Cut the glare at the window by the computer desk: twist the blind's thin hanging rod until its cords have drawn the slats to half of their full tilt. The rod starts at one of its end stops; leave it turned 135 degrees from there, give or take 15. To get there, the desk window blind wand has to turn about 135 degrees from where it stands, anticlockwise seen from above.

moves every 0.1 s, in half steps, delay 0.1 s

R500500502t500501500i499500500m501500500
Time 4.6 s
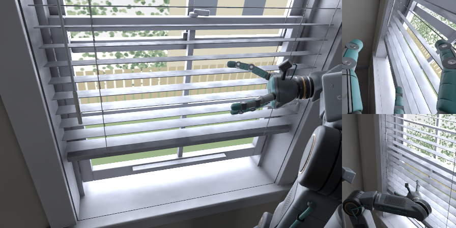C532 R544572398404523514517511598142t500418647i571541647m429541647e565559321

R484498496504492501500t500512500i490494500m510494500
R460498489510482502500
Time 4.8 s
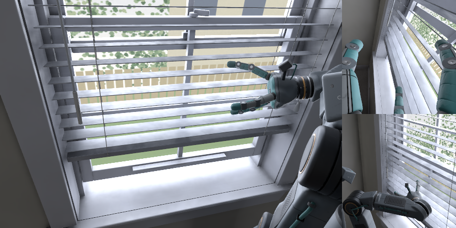C532 R543572398404523513515510598133t500425647i565537647m435537647e565559321

R431498478518470504500t500510499i491495499m509495499
R407498468522462503500t500507499i491495499m509495499
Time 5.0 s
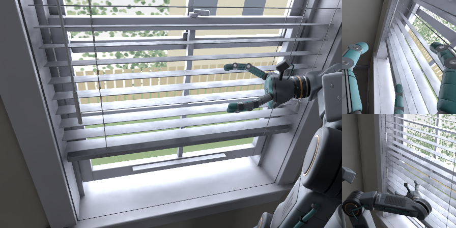C532 R539572396403522508510507599123t500430647i560535647m440535647e567559320

R390502460524460503500t500506500i490495500m510495500
R377506455522462501500t500505500i490494500m510494500
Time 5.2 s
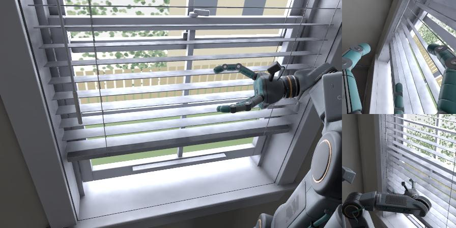C532 R528572392402521496495499600109t500435647i553531647m447531647e572559318

R371512456519474498500t500506500i489494500m511494500
R366516459515488495500t500507500i490494500m510494500
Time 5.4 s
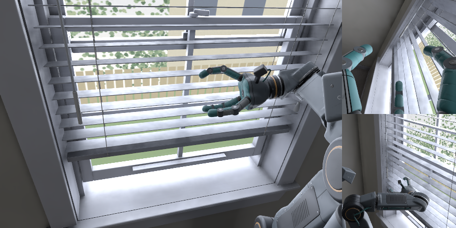C532 R520573389403522490488494599101t500438647i549528647m451528647e578560317

R372516468511502496500t500508500i490494500m510494500
R380512478507514497500t500508500i490494500m510494500
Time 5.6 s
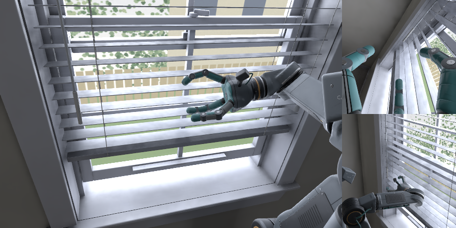C532 R509575386404524489487491599088t500442647i543525647m457525647e584560316

R392506487502524500500t500509500i490494500m510494500
R401500492497532503500t500509500i490494500m510494500
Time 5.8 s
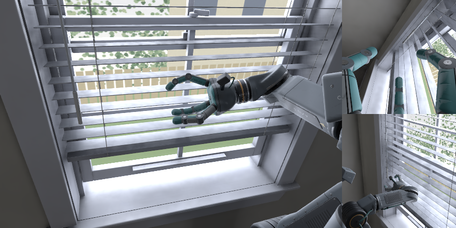C532 R499576385403525494491490599076t500448647i537521647m463521647e591561316

R411498496494536507500t500511500i490494500m510494500
R418498498494538509500t500512500i490494500m510494500
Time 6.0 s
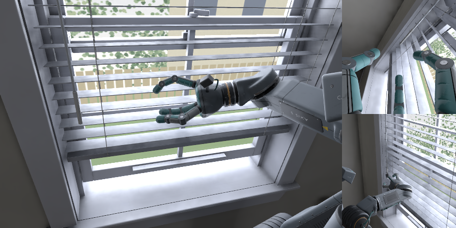C532 R490576384403523505503491600059t500456647i530517647m470517647e597561318

R425498497494540509500t500512500i489494500m511494500
R429500496494540509500t500512500i495497500m505497500
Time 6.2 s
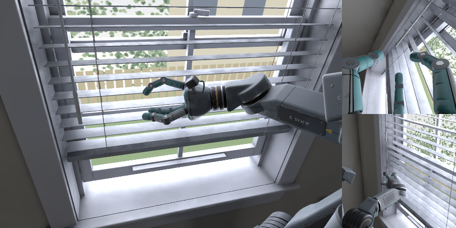C532 R485576384403522512511492599048t500462647i525515647m475515647e602561322

R434502493494540507500t500512500i495497500m505497500
R436506491496540507500t500506500i499499500m501499500
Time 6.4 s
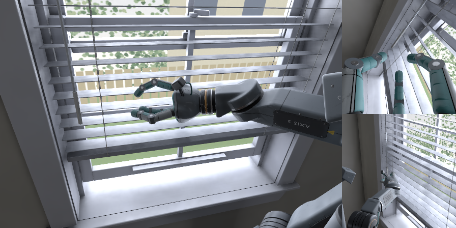C532 R480576384405520522522494597039t500469647i522513647m478513647e606561327

R437506488499542506500t500508497i486492494m514492494
R436506485501542504500t500505500i499499500m501499500
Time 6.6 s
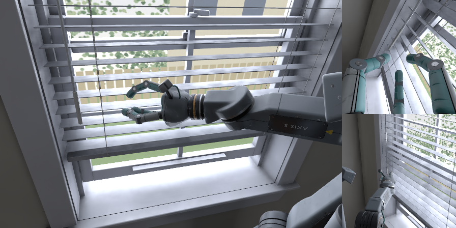C532 R474577383407519533533496594031t500473646i519511646m481511646e606560334

R437506481503544503500t500508498i490494496m510494496
R435504481506548501500t500515494i484491491m516491491
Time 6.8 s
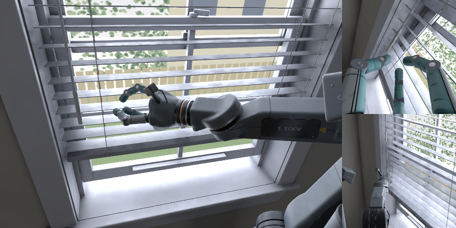C532 R469577382412518544544496590023t500477646i516509645m484509645e602558340

R435502481508550502500t500499501i505503502m495503502
R436502483507552504500
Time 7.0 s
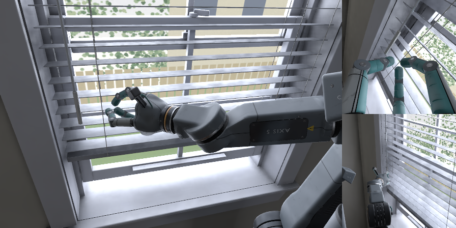C532 R464578381419517555555494583005t500485642i508504641m492504641e593557344

R438504484509552506500
R442504487508552508500
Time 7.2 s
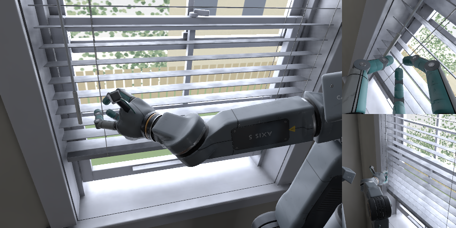C532 R459578380427515567567494574028t500477646i519511646m481511646e582556345

R445506489508552508500
R449510490508550510500
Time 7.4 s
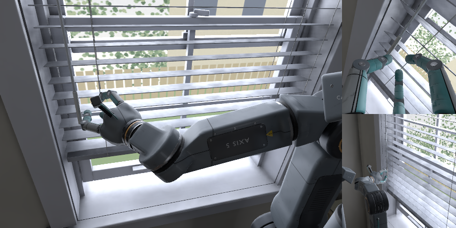C532 R454579379440512579579494561031t500476647i520512647m480512647e571556343

R451516491508550512500
R453520489509550512500
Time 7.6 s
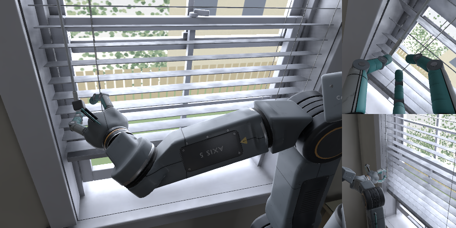C532 R451580378448509585585495552031t500476647i520512647m480512647e559558341

R457526490509548512500
R460528489511546513500
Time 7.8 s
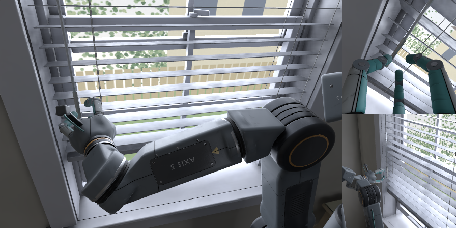C532 R447582377460506591592497540031t500476647i521512647m480512647e548561338

R469524491510534510500
R483514494
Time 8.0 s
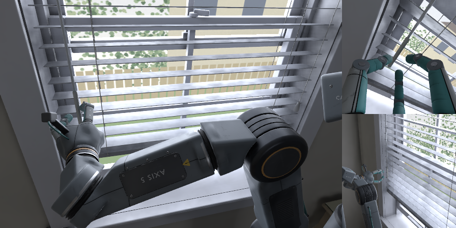C532 R444584377471502596596499529031t500476647i521512647m480512647e538565335

R496506499503510503500
hold
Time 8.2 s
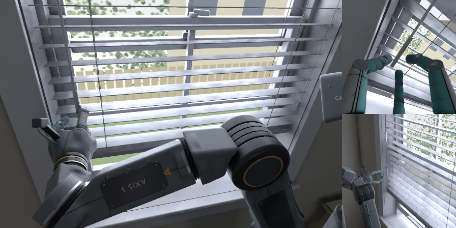C532 R443585376474500597597500526031t500476647i521512647m480512647e535566334

hold
hold
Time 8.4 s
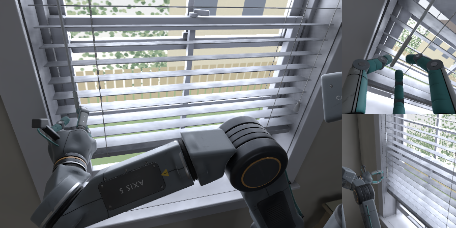C532 R444585376475500597597500525031t500476647i521512647m480512647e534567334

R495504523500514500500
R490510545500530500500
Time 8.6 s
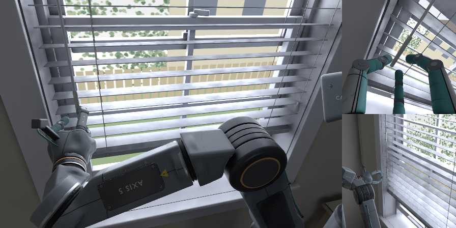C532 R443585378478500598598500522031t500476647i521512647m480512647e533567334

R485516558500544500500
R485518556500548500500
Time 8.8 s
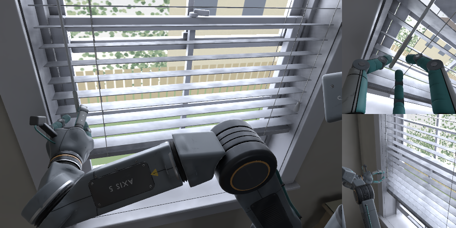C532 R442586381487500599599500513031t500476647i521512647m480512647e527571334

R490512545500550500500
R494506534500548500500
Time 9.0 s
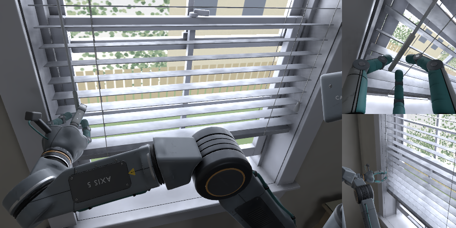C532 R442587385501500600600500499031t500476647i521512647m480512647e518577335

R497502520500534500500
hold
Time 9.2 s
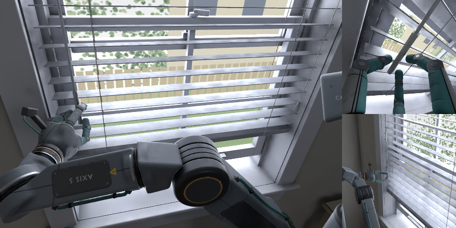C532 R441588387513501599599500487031t500476647i521512647m480512647e511583336

hold
R503498503502502500500
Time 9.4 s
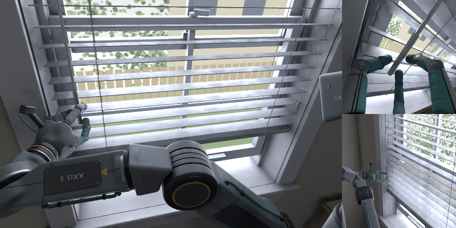C532 R441588388516501599599500484031t500476647i521512647m480512647e510584336

hold
hold
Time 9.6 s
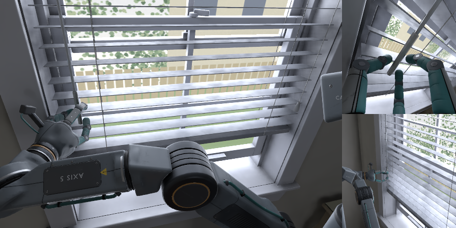C532 R441588388516500599599500484031t500476647i521512647m480512647e510584336

Rt500512500i490494500m510494500
R504498501t500504499i494497498m506497498
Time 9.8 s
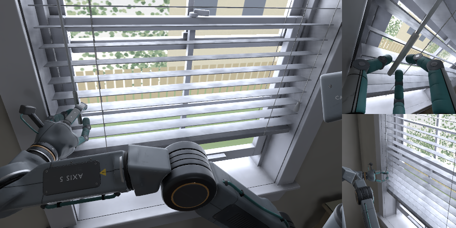C532 R441588388516500599599500484022t500482647i517510647m483510647e510584336

Rt500503500i496498500m504498500
Rt500501500i495497500m505497500
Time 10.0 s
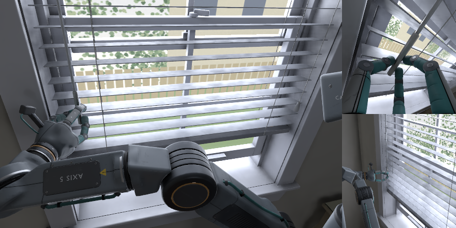C532 R441588388516500599599500484018t500482646i514508646m486508646e510584336

Rt500500501i497498501m503498501
Rt500499500i496498500m504498500
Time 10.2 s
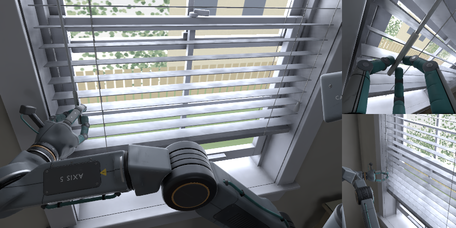C532 R441588388516500599599500484015t500482647i512507647m488507647e510584336

Rt500507497i493496496m507496496
Rt500516493i484491490m516491490
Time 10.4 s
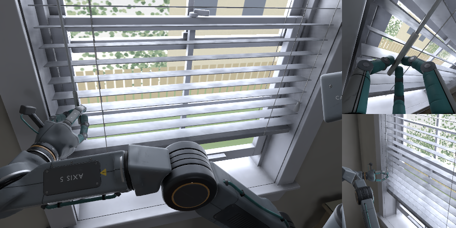C532 R441588388516500599599500484012t500482647i510506646m490507646e510584336

Rt500520491i480488486m520488486
Ri484489488m516489488
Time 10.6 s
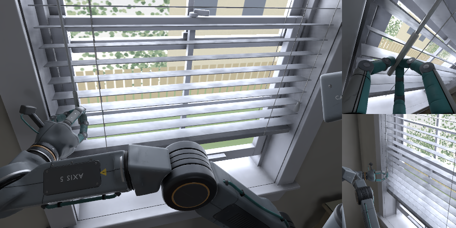C532 R441588388516500599599500484005t500485646i506505644m494505644e510584336

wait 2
R504498501500486500500
R506498501500472500500
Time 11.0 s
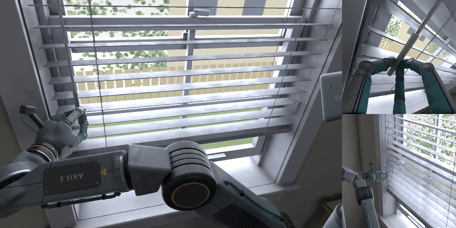C532 R441588388515500599599500485005t500485646i506506644m494506644e511583336

R508498502500458500500
R509498504500450500500
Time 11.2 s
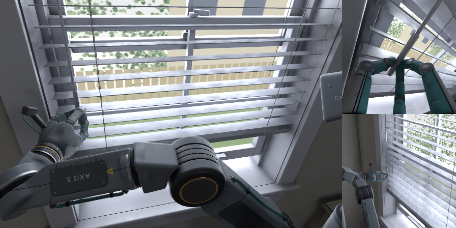C532 R441588388501499600600500499005t500485646i506506644m494506644e516578336

R509498504498446500500
R509498504498446500500
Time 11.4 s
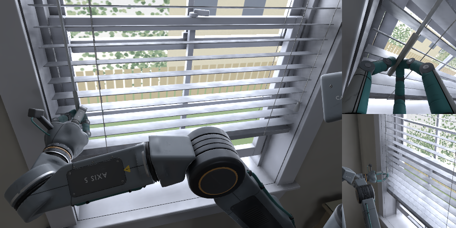C532 R442588388490499599599500510005t500485646i506506644m494506644e525572337

R509498506498446500500
R509498506500446500500
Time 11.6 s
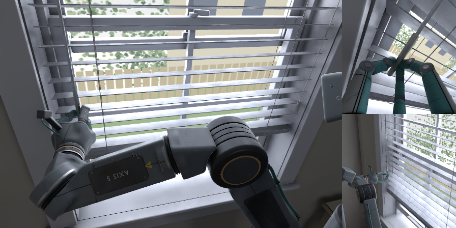C532 R442588388472500596596500528005t500485646i505506644m494506644e533567338

R509498506500446500500
R506498508500446500500
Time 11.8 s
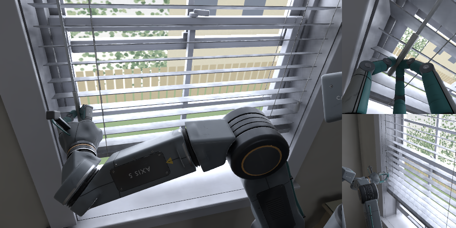C532 R442588389461499592592500539005t500485646i505506644m494506644e541563340

R506498508498448500500
R506498508498448500500
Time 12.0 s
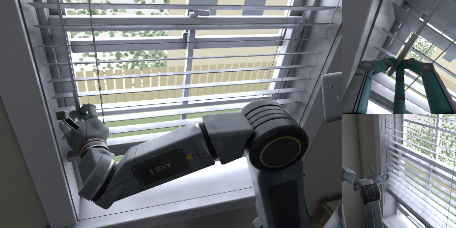C532 R442588389445500583583500555005t500485646i505506644m494506644e548560342

R504498509498446500500
R504498509500446500500
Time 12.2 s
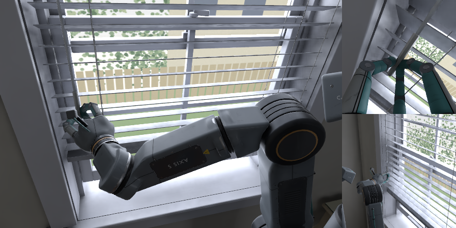C532 R442588389436500577577500564005t500485646i505506644m494506644e555558344

R505498507500448500500
R503498507500452500500
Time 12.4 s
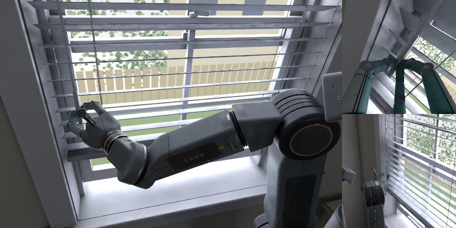C532 R442588389425499567567500575005t500485646i505506644m494506644e561557345

R503498505500466500500
hold
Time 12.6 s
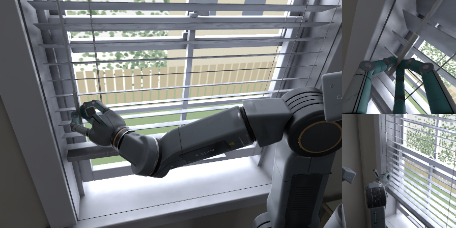C532 R442588390418500557557500582005t500485646i505506644m494506644e565556346

hold
hold
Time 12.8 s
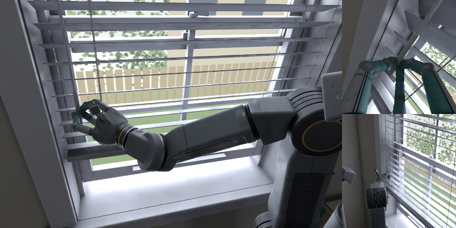C532 R442588390416500555555500584005t500485646i505506644m494506644e566556346

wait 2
Rt500515492i488490491m512490491
R500498500500502500500t500506496i498496497m502496497
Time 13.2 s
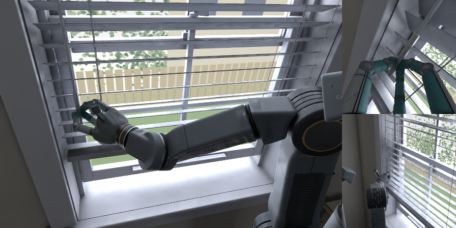C532 R442588390416500555555500584005t500485646i505506644m494506644e566556346

R502498500500504500500t500496499i509503501m491503501
R504498501500506500500t500493500i513505503m487505503
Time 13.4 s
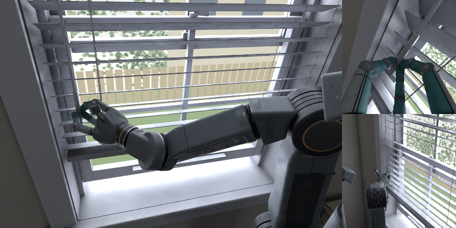C532 R442588390417500555555500583008t500484646i507507644m493507644e566556346

R505496497500516500500t500493500i515505503m485505503
R503496495500528500500t500495501
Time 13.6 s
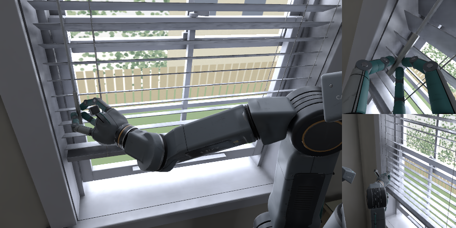C532 R442588390418500557557500582024t500479646i516510646m483510646e566556346

R502496492500540500500t500499501i504501501m497501501
R500498492500546500500i500500501
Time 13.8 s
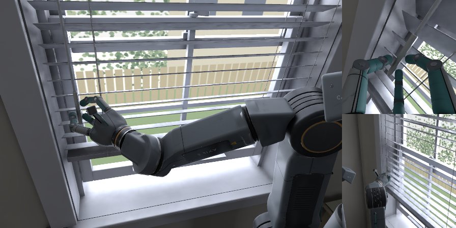C532 R442587389426499567567500574031t500477647i521511647m479511647e563557345

R498498491498550500500t500501500i499500500
R497500493498552500500
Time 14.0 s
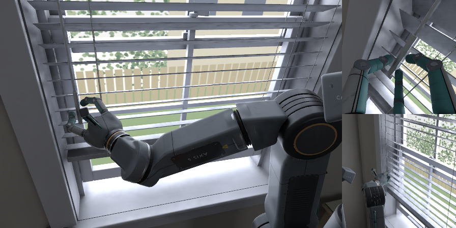C532 R443587389433500575575500567029t500478647i520511647m480511647e558558344

R495500493498554500500
R495500495500554500500
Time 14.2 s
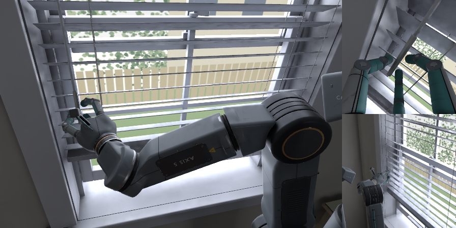C532 R442587388448500586586501552029t500478647i520511647m480511647e551560342

R495498495500554500500
R495498495500554500500
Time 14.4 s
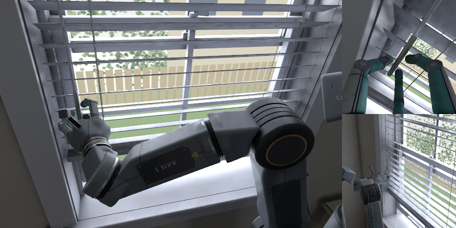C532 R442587388458500591591501542029t500478647i520511647m480511647e543562340

R495496495500554500500
R495498495500554498500
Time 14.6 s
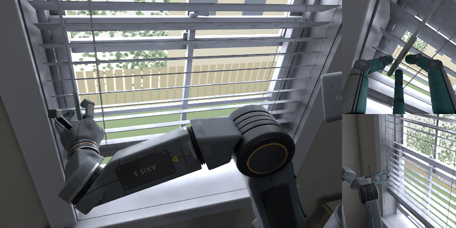C532 R442587388472500596596501528029t500478647i520511647m480511647e535566338

R495498497500554498500
R494498499500554500500
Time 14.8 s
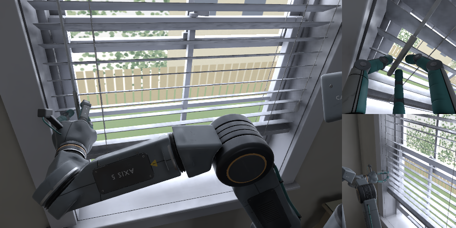C532 R442587387487501599599500513029t500478647i520511647m480511647e527571337

R495496503502550500500
R497496505502542500500
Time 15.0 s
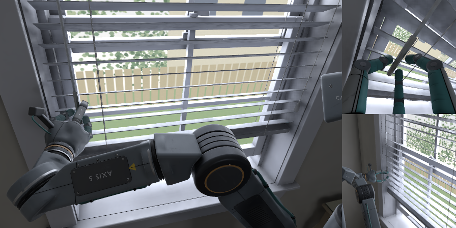C532 R441587387501501600600500499029t500478647i520511647m480511647e518577336

R499496506502528498500
R501498504500516500500
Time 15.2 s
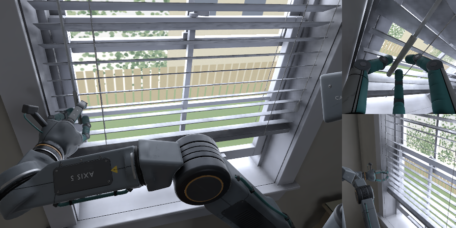C532 R441587388511500599599500489029t500478647i520511647m480511647e513581336

hold
hold
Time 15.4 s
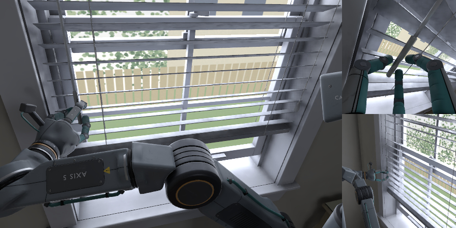C532 R441587388514501599599500486029t500478647i520511647m480511647e511583336

hold
hold
Rt500510500i490495500m510495500
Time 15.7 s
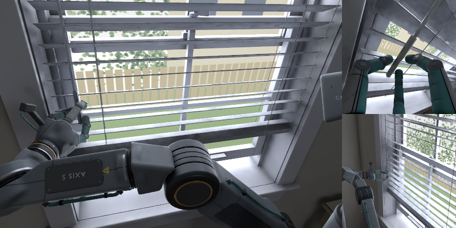C532 R441587388514500599599500486028t500478647i520511647m481511647e511583336

Rt500504498i495497498m506497497
Rt500504500i497498500m504498500
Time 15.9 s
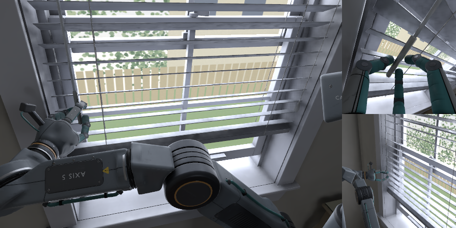C532 R441587388514500599599500486017t500482646i514508646m487508646e511583336

Rt500500499i496497500m504498500
Rt500507498i492496497m508496497
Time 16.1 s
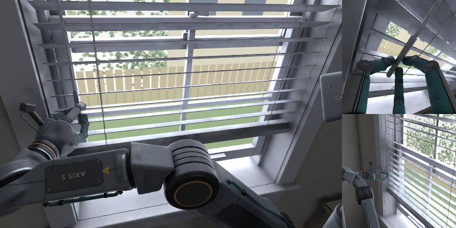C532 R441587388514500599599500486016t500482646i513507647m487507647e511583336

Rt500514494i484491491m516491491
Rt500518491i481489486m519489486
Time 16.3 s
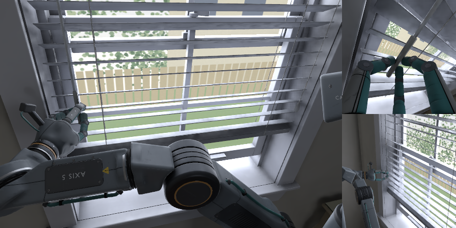C532 R441587388514500599599500486008t500484646i508506644m493506644e511583336

Ri486490489m514490489
Rt500517491i487490490m513490490
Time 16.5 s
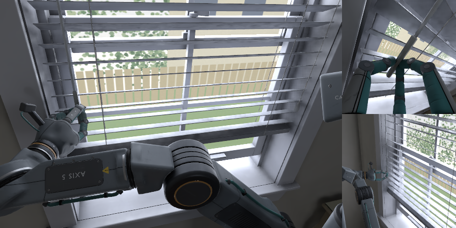C532 R441587388514500599599500486005t500485646i506505643m495505643e511583336

Ri487491491
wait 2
R504496501500492500500
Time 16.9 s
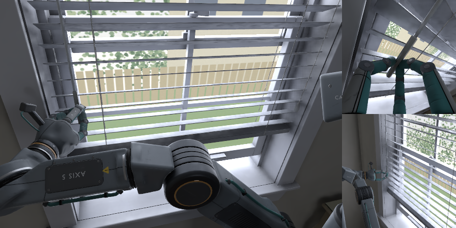C532 R441587388514500599599500486005t500485646i506505643m495505643e511583336

R504496501500482500500
R508496502500468500500
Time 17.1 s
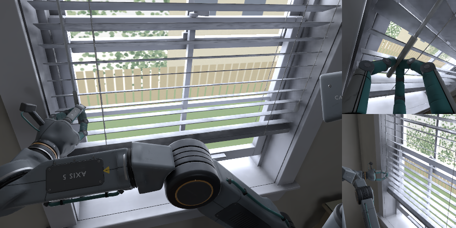C532 R441587388511500599599500489005t500485646i506506643m495506643e513581336

R510496502500458500500
R509496504500450500500
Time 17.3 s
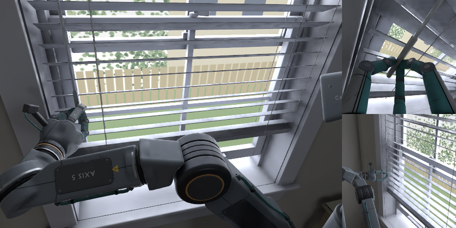C532 R441587388501500600600500499005t500485646i506506643m495506643e519576336

R509496504500448500500
R509496506500446500500
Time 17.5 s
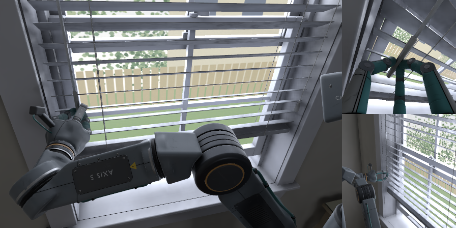C532 R442586388483500598598500517005t500485646i506506643m494506643e527571337

R509496506500446500500
R509498506500446500500
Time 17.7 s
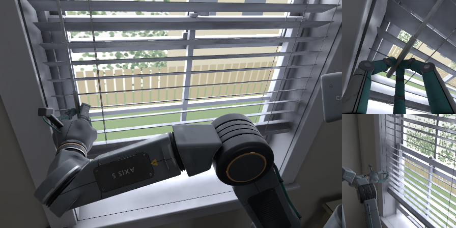C532 R442586389472500596596500528005t500485646i506506643m494506643e535566339

R509498506500446500500
R508498508500446502500
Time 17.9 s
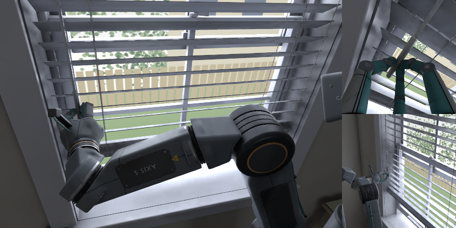C532 R442586389458500591591500542005t500485646i506506643m494506643e543562341

R508496508498446500500
R506496508498446500500
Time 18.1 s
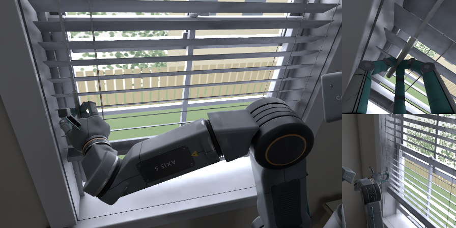C532 R442586389445499583583500555005t500485646i506506643m494506643e551560343

R506496510500446500500
R506496510500446500500
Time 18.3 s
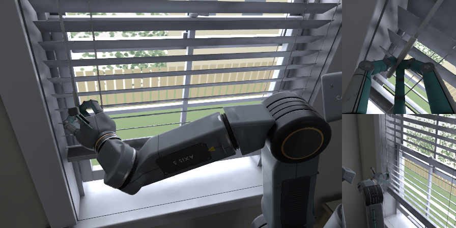C532 R442586389433500574574500567005t500485646i505506643m494506643e558558344

R504496509500446500500
R504496509500448500500
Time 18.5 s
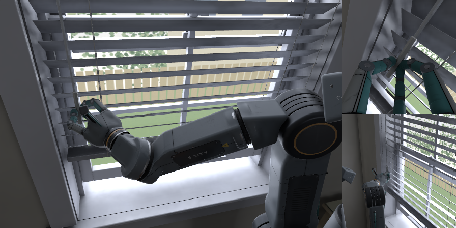C532 R442586390422500563563500578005t500485646i505506643m494506643e563557346

R504496509500448500500
R502498509500456500500
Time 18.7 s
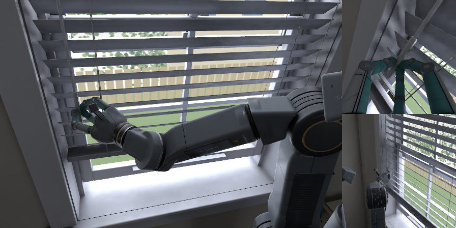C532 R442586390414499551551500586005t500485646i505506643m494506643e568556346

R503498507500464498500
R503498505500476498500
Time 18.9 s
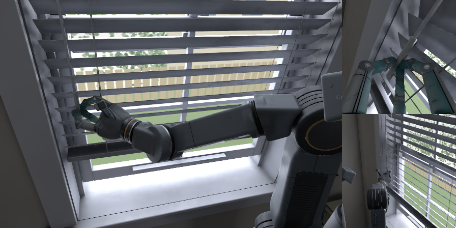C532 R442586390408500540540500592005t500485646i505506643m494506643e570556347

hold
R502498502
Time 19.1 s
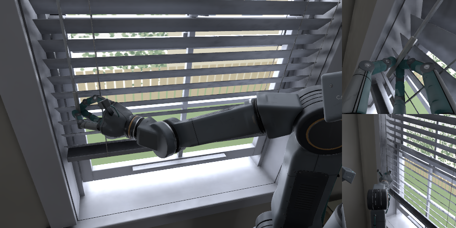C532 R442586390407500537537500593005t500485646i505506643m494506643e570556347

hold
hold
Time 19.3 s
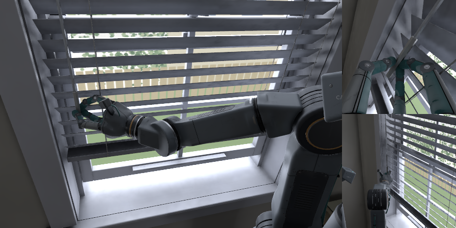C532 R442586390407500536536500593005t500485646i505506643m494506643e570556347

hold
Rt500514493i490492493m511491493
R502498500500502500500t500503497i501498499m499498499
Rt500491500i514506503m486505503
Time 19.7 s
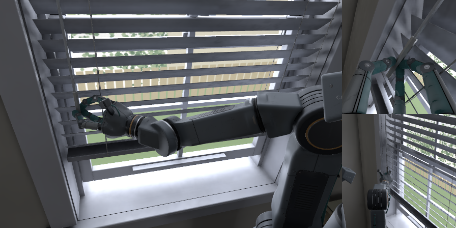C532 R442586390407500536536500593005t500485646i506506643m494506643e570556347

R507498497t500487501i518508504m482508504
R520498492t500487501i520509504m480509504
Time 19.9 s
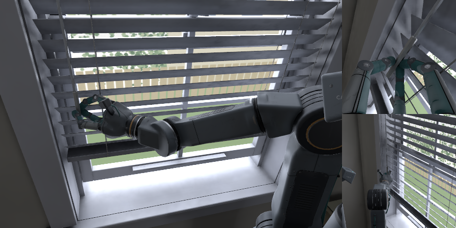C532 R442586390407500537537500593016t500481646i512508644m488508644e570556347

R538498486t500493501i511505502m489506502
R563498477t500499500i504502500m496502500
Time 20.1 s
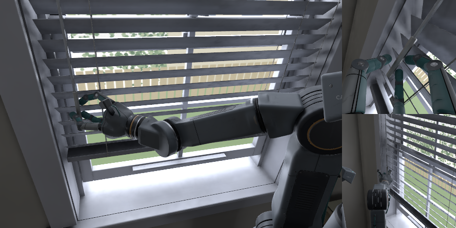C532 R444586389407500537537500593042t500471647i525514647m475514647e573556346

R583500470
R592500466i499499500m501499500
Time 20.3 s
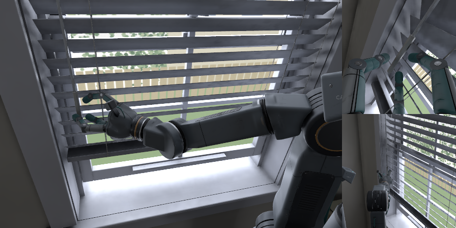C532 R448586388407500537537500593042t500471647i525515647m475515647e579556345

R592500466
R585498468i499500500
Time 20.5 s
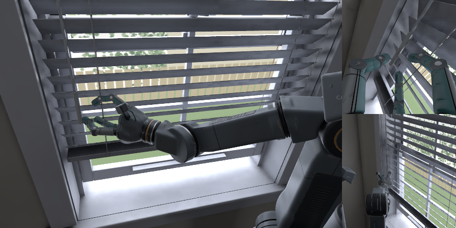C532 R456586384407500537537500593041t500472647i525514646m475514647e586556343

R574500474
R551500483
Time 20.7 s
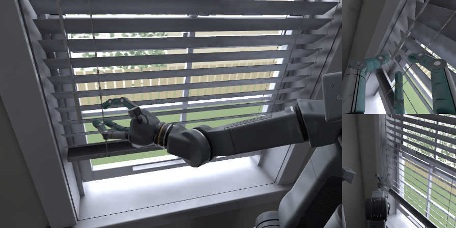C532 R463586382407500537537500593041t500472647i525514647m475514647e593557341

R527500492
hold
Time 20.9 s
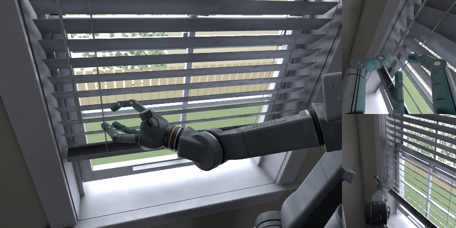C532 R467586380407500537537500593040t500472647i524514646m475514647e597557340

hold
hold
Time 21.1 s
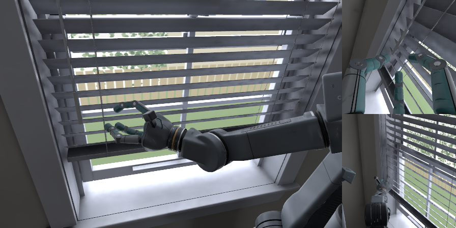C532 R467586380407500537537500593040t500472647i524514646m475514647e597557340

hold
R502498502
R502496502
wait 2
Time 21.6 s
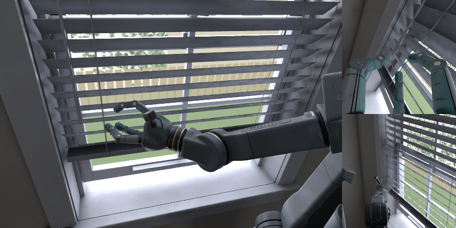C532 R467586380407500537537500593040t500472647i524514646m475514647e597557340

R502498502
hold
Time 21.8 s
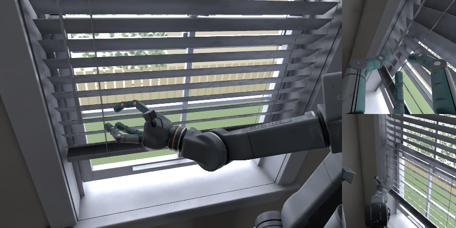C532 R467586380407500537537500593040t500472647i524514646m475514647e597557340

hold
hold
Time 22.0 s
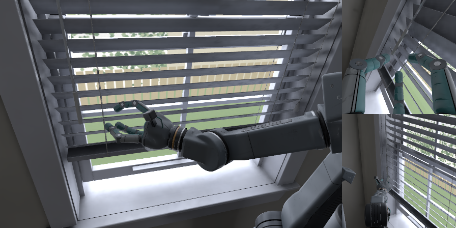C532 R468586380407500537537500593040t500472647i524514646m475514647e597557340

hold
hold
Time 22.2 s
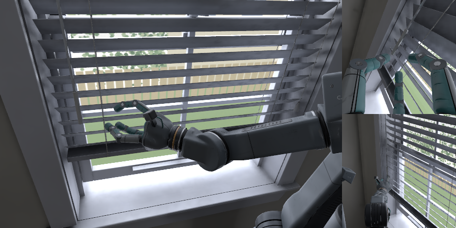C532 R468586380407500537537500593040t500472647i524514646m475514647e597557340

hold
hold
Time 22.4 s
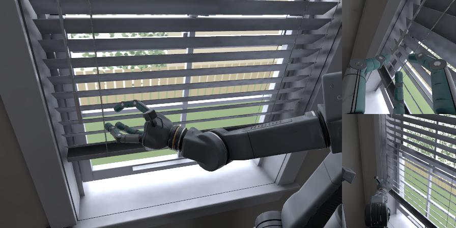C532 R468586380407500537537500593040t500472647i524514646m475514647e597557340

done
